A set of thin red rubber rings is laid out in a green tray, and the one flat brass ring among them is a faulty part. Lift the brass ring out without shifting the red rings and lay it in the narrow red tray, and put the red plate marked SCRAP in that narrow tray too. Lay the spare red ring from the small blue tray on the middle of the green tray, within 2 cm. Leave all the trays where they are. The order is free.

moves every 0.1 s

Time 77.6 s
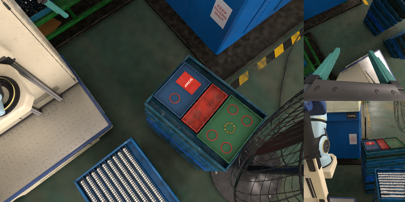C575 R419692395543590500506497400080e412573333

R500499500
R505500497500501500500
R514501492500502499500
R526502486500503498500
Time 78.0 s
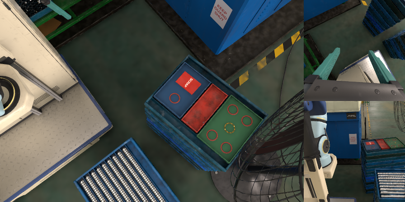C575 R423693393544590499504497400080e412573332

R537502481499505498500
R544504477499507497500
R546505476499508496500
R547505475499509496500
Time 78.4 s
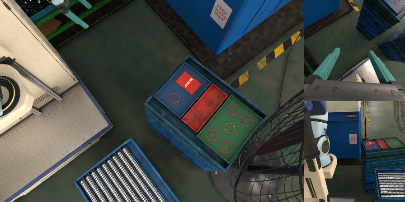C575 R442695383548588493493495400080e415573327

R547505475499509495500
R547506475499509495500
R547506476499510495500e519509494
R548507476499511495500
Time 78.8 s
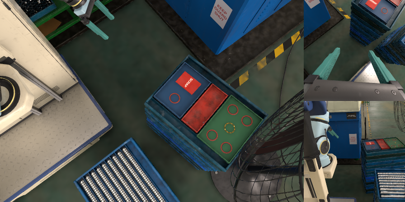C575 R462698373551584484478495402080e422575324

R547508475499511494500
R546508475499511494500
R546508476499511495500
R546509476499511495500
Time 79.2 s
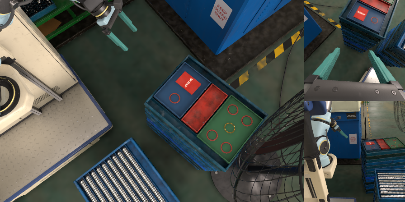C575 R482702362554580474462495408080e431581323

R546510476498510494500
R545510477498510494500
R546511476499510495500
R546512476499510495500
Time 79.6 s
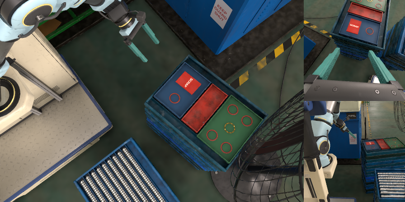C575 R503706351555575463448497415080e440589323

R546513476499509495500e524524496
R544514478499508495500e524525496
R544515478499508496500
R542517478499507496500
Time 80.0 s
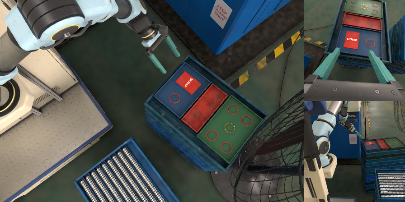C575 R522713342554571455437498422080e450600321

R540519479499506496500
R532517484500504497500
R523514489
R513508494
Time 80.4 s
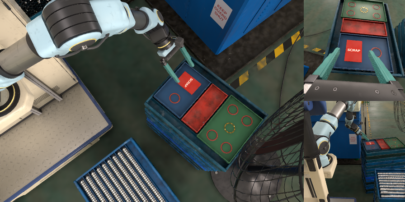C575 R534720335554570452433500425080e457610320

R505504497500500500500
hold
R499499500
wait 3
R499498500
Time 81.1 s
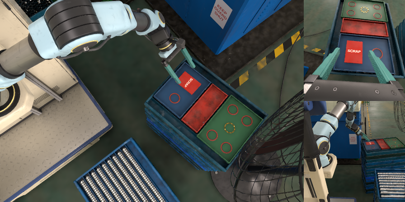C575 R535721335553570452433500426080e458611320

hold
hold
R499500500500500500496
R498507501
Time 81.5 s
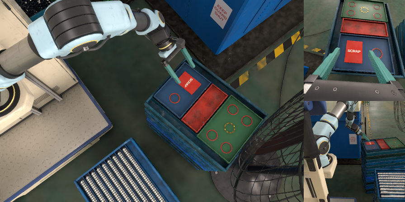C575 R535721335553570452433500426078e458611320

R498515501
R498518501
R498517500
R499509500
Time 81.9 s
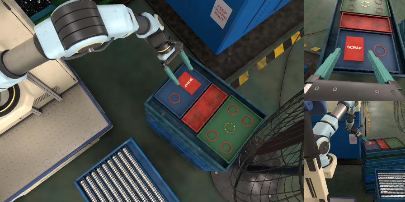C575 R534728335553569452433500426076e460616322

R499503500
hold
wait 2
R500501500
R500503500
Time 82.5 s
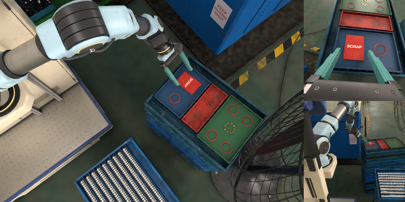C575 R534729335553570452433500426076e461616322

R500504500500500499500
R500504500
R500504500
R500504500
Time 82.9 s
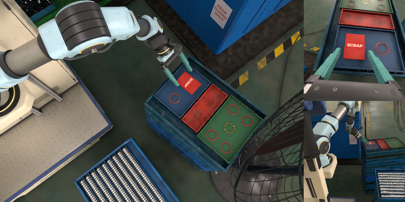C575 R534731336554569452433500426076e461618323

R499505500
R499505500
R500504499
R500499500
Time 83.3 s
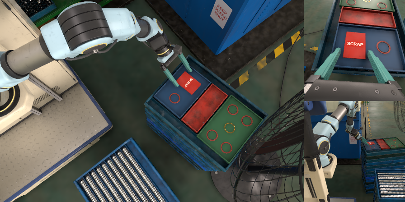C575 R534733336554569452433500425076e462619323

hold
hold
hold
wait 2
R500499499500500500496
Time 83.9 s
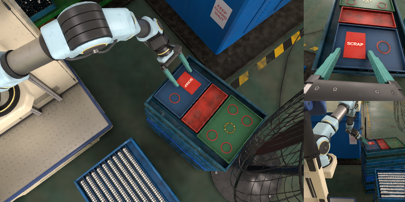C575 R534733336554569452433500425076e462619323

hold
R500499499500500500483
hold
hold
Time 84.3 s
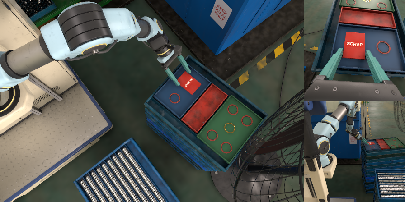C575 R534733335554569452433500425063e462619323

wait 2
R499496500500500500490
R499492500
R500487500
R500485500
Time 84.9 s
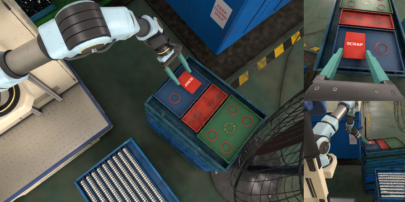C575 R534730335554569452433500425063e461617323

R500487500
hold
R499498500
hold
hold
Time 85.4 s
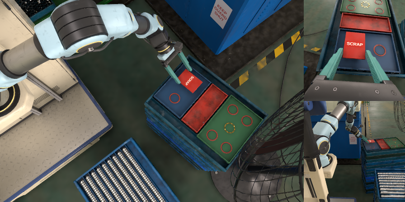C575 R534727336554569452433500426063e460615322

R501499499500498500500
R503498497500495501500
R505497493500490501500
R507497491501486501500
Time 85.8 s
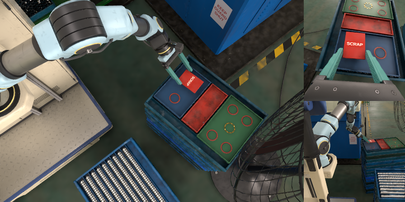C575 R535727334557570456439499421063e459613320

R508497489501484502500
R509497489500483502500
R509497489500482502500
R509498488500481502500
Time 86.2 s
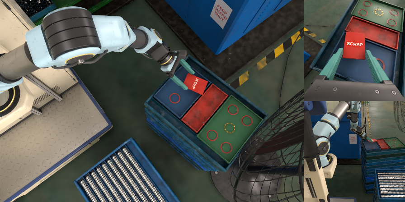C575 R539726330564571471461498408063e458608311

R509497489500482502500
R509497489500482502500
R509498489501482502500
R509498489501482501500
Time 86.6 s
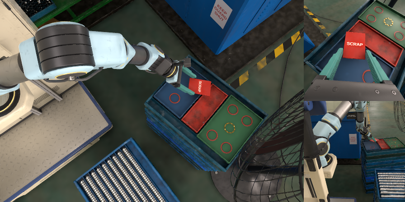C575 R543725325567573489487497401063e457606300

R508498490500482501500
R508499489500482502500
R509499488500482502500
R509499489501482502500
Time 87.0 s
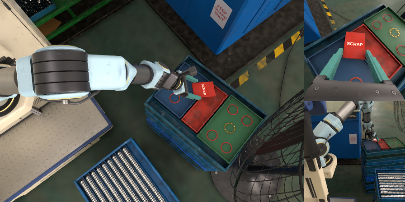C575 R547725320566575507514497401063e456606288

R508499490501482502500
R508499489500482502500
R509499489500482501500
R509500489500482501500
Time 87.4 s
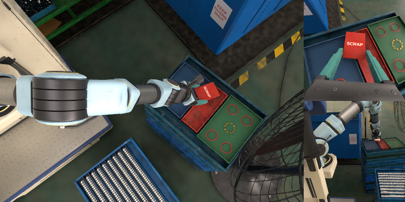C575 R550725316560577522537498407063e456610277

R508500488501482502500
R508500489501482502500
R508501489500483502500
R508502489500484502500
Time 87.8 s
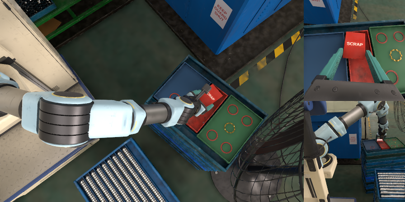C575 R554726310548579539563499422063e457617269

R506501491500486501500
R504502494500490501500
R503501496500494500500
hold
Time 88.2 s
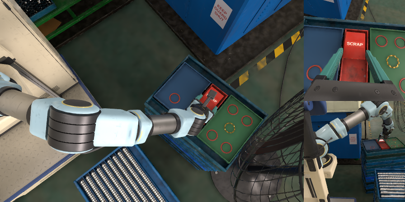C575 R556727308540579546575500433063e459623267

hold
hold
hold
R500500500
R501502500
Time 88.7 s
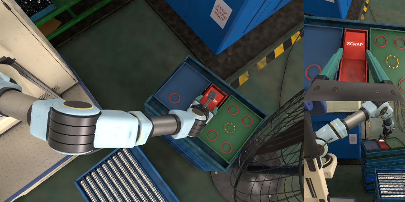C575 R557727307541579546575500433063e459623266

R502504500
R501504500
R500505500
R500504500
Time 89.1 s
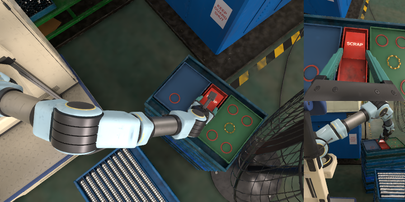C575 R557730307540579546575500433063e459625266

R500502500
R500500500500500500510
R499499500500500500508
R499499500
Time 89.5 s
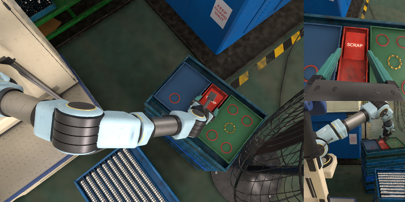C575 R557730307540579546575500433071e460626266

hold
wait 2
R502494497500503500500
R506488493501507499487
R510487489501512498500
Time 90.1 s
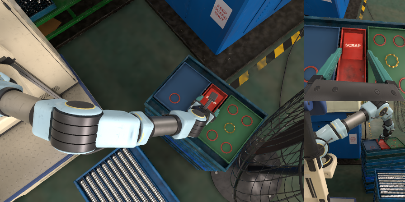C575 R558729306542579545573500431071e459624267

R513491486501516497500
R515493485501518497500
R515495484501518497500
R515496484501518497500
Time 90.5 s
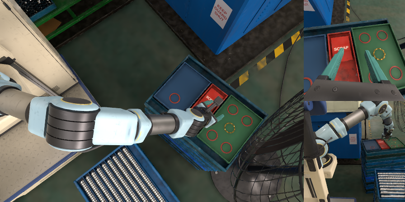C575 R565725299556576533552499414058e458621268

R515498483501519497500
R515498484501519497500
R515500483500519497500
R515500484500519497500
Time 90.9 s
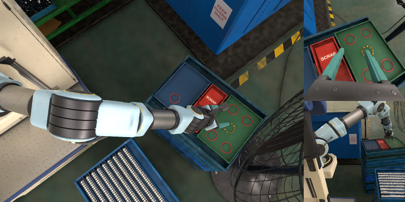C575 R571725292566573517526499404058e460621273

R515501483501519497500
R514504483501518497500
R513506485500517497500
R510506489500514497500
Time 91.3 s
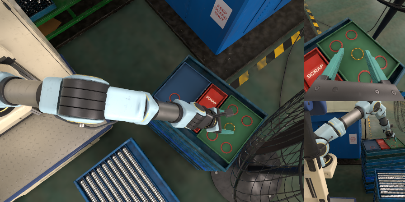C575 R577727285571570500500500400058e464623283

R507506492500509498500
R503504494500505499500
hold
hold
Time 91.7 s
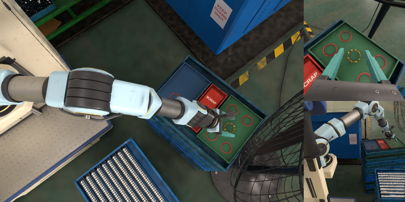C575 R579729283572569494491500400058e465626286

hold
R500499500
R500501500
R500504500
R501504500
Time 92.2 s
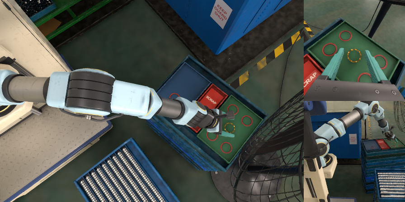C575 R579730283572569494491500400058e466626286

R501504500499499500500
R500504500
R499505499500500500500
R499505500
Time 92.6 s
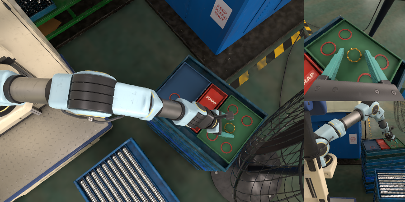C575 R580733283572569494491500400058e466628286

R500505500
R500499500
hold
hold
hold
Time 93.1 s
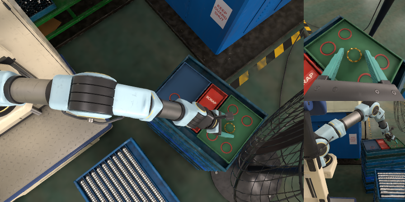C575 R580733283572569494491500400058e466629285

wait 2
R499499500500500500496
hold
R500498500500500500482
hold
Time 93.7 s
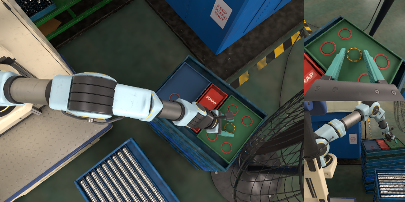C575 R580733283572569494491500400045e466629285

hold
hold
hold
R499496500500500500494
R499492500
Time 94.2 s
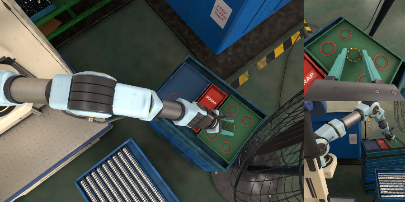C575 R580732283572569494491500400041e466628286

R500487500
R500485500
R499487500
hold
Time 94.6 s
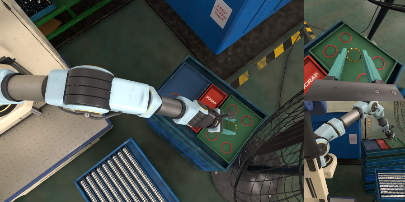C575 R580727283572569494491500400042e465624287

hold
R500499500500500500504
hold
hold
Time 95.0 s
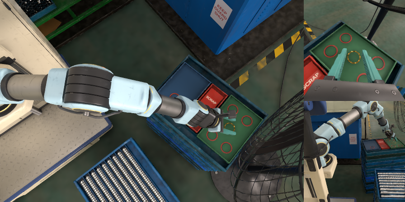C575 R580727283572569494491500400042e465624288

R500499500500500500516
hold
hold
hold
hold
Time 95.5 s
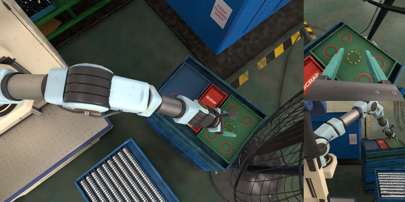C575 R580727283572569494491500400058e465624288

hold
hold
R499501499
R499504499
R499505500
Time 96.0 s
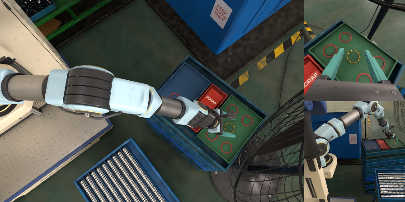C575 R580728283572569494491500400058e465625287

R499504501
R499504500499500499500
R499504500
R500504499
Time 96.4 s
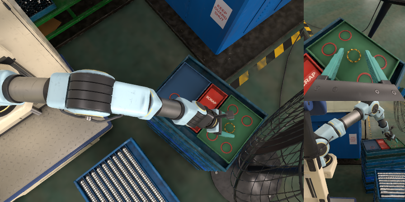C575 R579730283572569493491499400058e466627286

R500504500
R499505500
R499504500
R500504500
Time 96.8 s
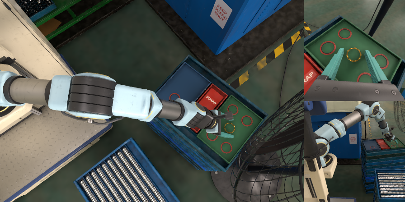C575 R579733282572569493491499400058e466628285

R500504500
R499499500
hold
hold
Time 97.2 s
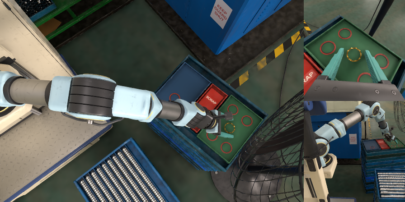C575 R579733282572569493491499400058e466629284

hold
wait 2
R500499500500500500496
hold
R500498500500500500482
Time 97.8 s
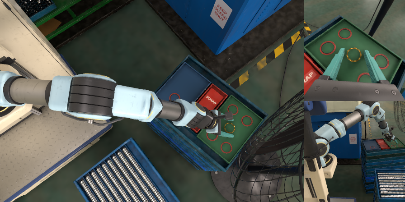C575 R579733282572569493491500400054e466629284

hold
hold
hold
hold
R499495500
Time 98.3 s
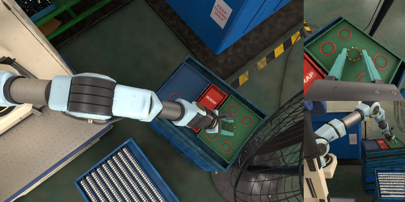C575 R579733283572569493491500400041e466629285

R499490500
R500485500
R500485500
R500489500
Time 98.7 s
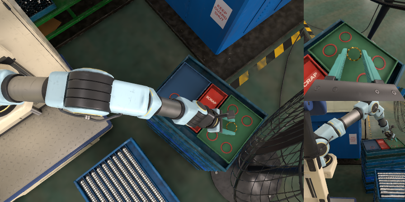C575 R580728283572569493491500400041e465625286

hold
hold
R490497503
R480494507500501501500
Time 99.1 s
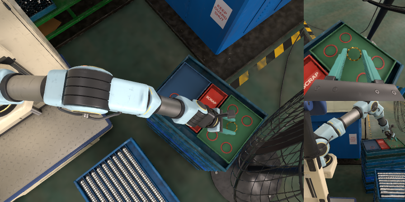C575 R578727283572569493491500400041e464623286

R469492510
R459494515501501502500
R454496516501502502500
R453501517501502502500e486478493
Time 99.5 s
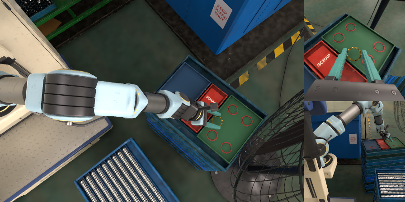C575 R562724289571570492489500401041e458612280

R456508515
R462513513500501501500
R478516508500501501500
R492516503
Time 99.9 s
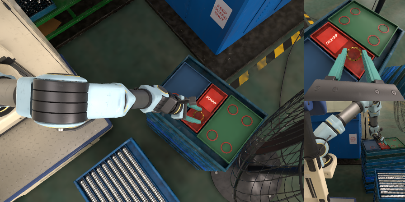C575 R547729294570571491487500401041e456610277

R498511500
R500504500500501500510
R500500500500501500509
hold
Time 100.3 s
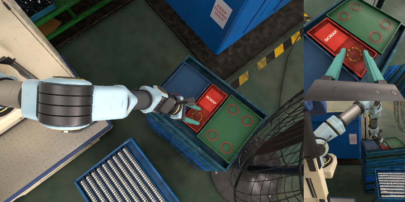C575 R547732294569572491486500401050e457613277

hold
hold
hold
R498489502500499500500
R494479506500498500510
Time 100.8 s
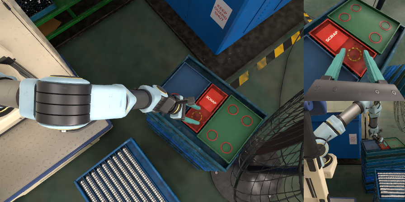C575 R546730295569572491487500401050e456611277

R482478518500494501500
R469485530500491502500
R462493536500489502500
R463502536500489502500e495491502
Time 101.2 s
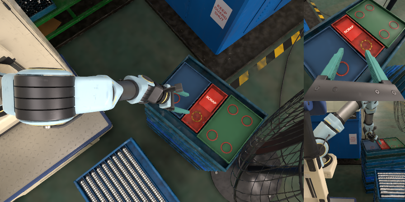C575 R533725307568573500501500400060e451603278

R472508529500491502500
R482510519500494501500
R491508509
hold
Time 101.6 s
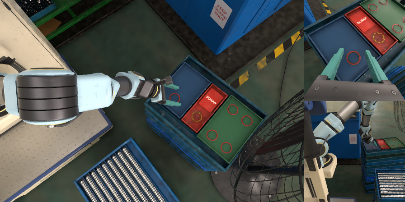C575 R527728315567574505508500400060e452604278

hold
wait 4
R500500499
hold
hold
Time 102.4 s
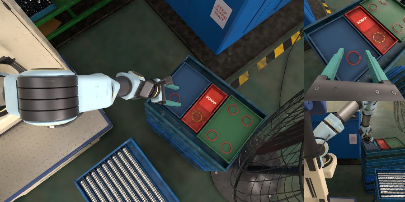C575 R527729314567574505508500400060e452604278

hold
R499500500
R498502500
R497504500500500501500
R497504501
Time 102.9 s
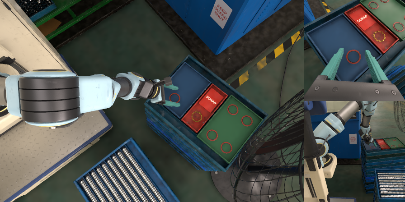C575 R526730314566575505508500400060e452605278

R498504501
R499505500
R500505500
R500505500
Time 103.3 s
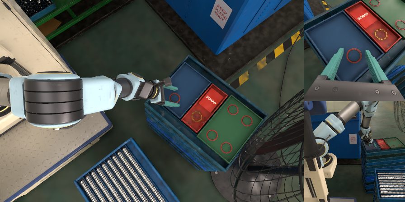C575 R526732315566575505508500400060e454607277

R499505500
R500504499
R500499500
hold
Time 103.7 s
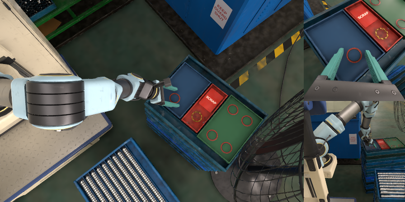C575 R526733315566575505508500400060e454608277

hold
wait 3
R500499500500500500460
R500499499500500500460
R500499499500500500464
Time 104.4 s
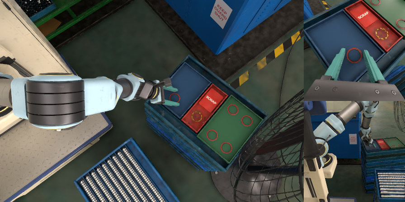C575 R526733314566575505508500400046e454607277

hold
hold
hold
hold
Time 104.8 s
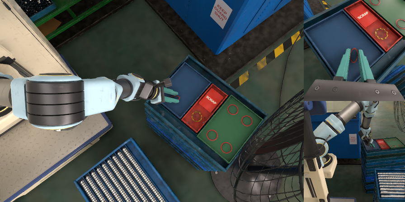C575 R526733314566575505508500400022e454607277

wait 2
R499495500
R499490500
R500485500
R500485501
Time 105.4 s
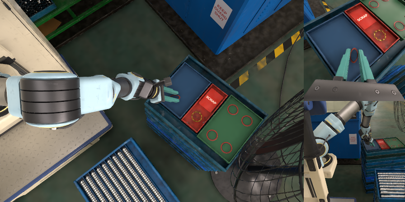C575 R526730314566575505508500400022e452604277

R499490501
R499496500
hold
hold
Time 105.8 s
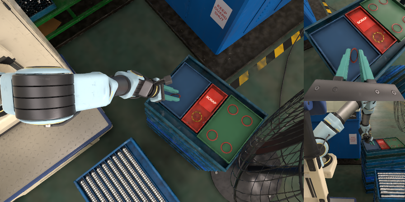C575 R526727314566575505508500400022e451602278

R509498495500501499500
R519496488500502499500
R531495481500503499500
R540494477500504499500
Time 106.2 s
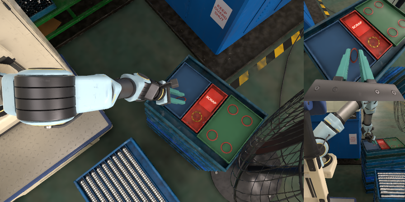C575 R534726310567574504505500400022e452603277

R545495474500504499500
R546496472500504499500
R547498472500504499500
R547499472500504498500e514517516
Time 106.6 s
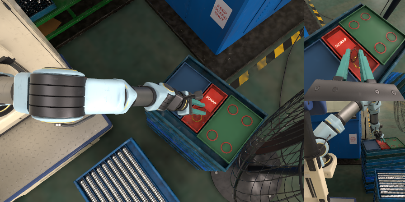C575 R551725300568574500500500400022e456608280

R547500472500505498500e516521519
R546502472500505499500
R544506474500505499500
R538510477499504498500
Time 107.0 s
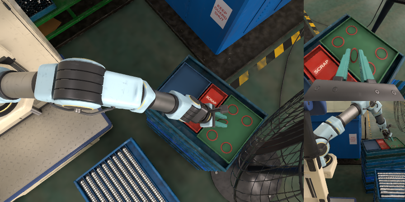C575 R573726286569573496493501400022e463619290

R524513486
R510514493
R502510499
R500504500500501500530
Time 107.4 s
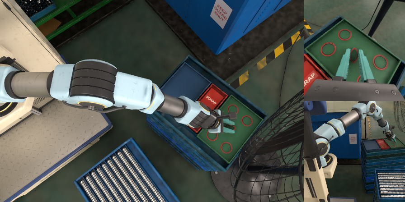C575 R580732283569572494491500400022e467628292

hold
hold
hold
hold
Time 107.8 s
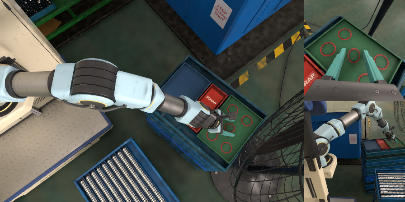C575 R580732283569572493490500400048e467628293

hold
hold
hold
R498488500
R495476500500500500528
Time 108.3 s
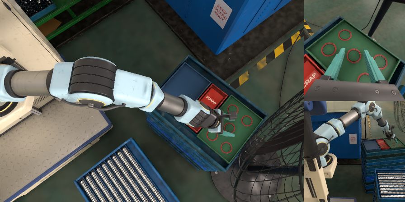C575 R580729283569572493490500400052e467627293

R487463501
R477458501
R469458502
R464463504
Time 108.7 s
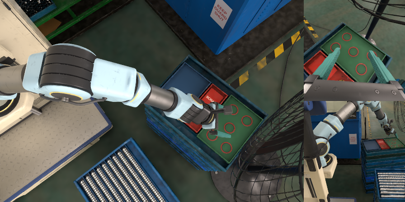C575 R569712284570572493490500400080e459610292

R469473503
R478481502
R488491501
hold
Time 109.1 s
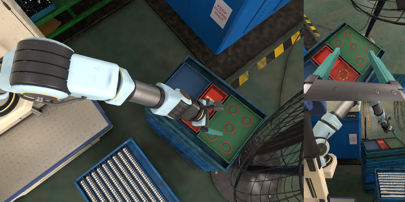C575 R561706284569572493490500400080e451599289

hold
hold
hold
hold
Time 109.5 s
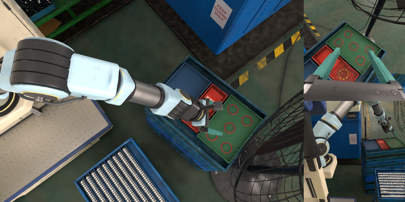C575 R561706284569572493490500400080e451599289

hold
hold
hold
hold
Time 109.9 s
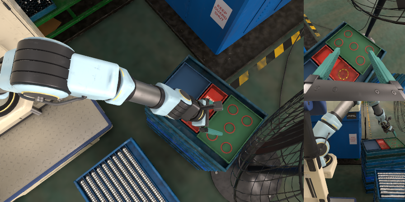C575 R561706284569572493490500400080e451599289

done
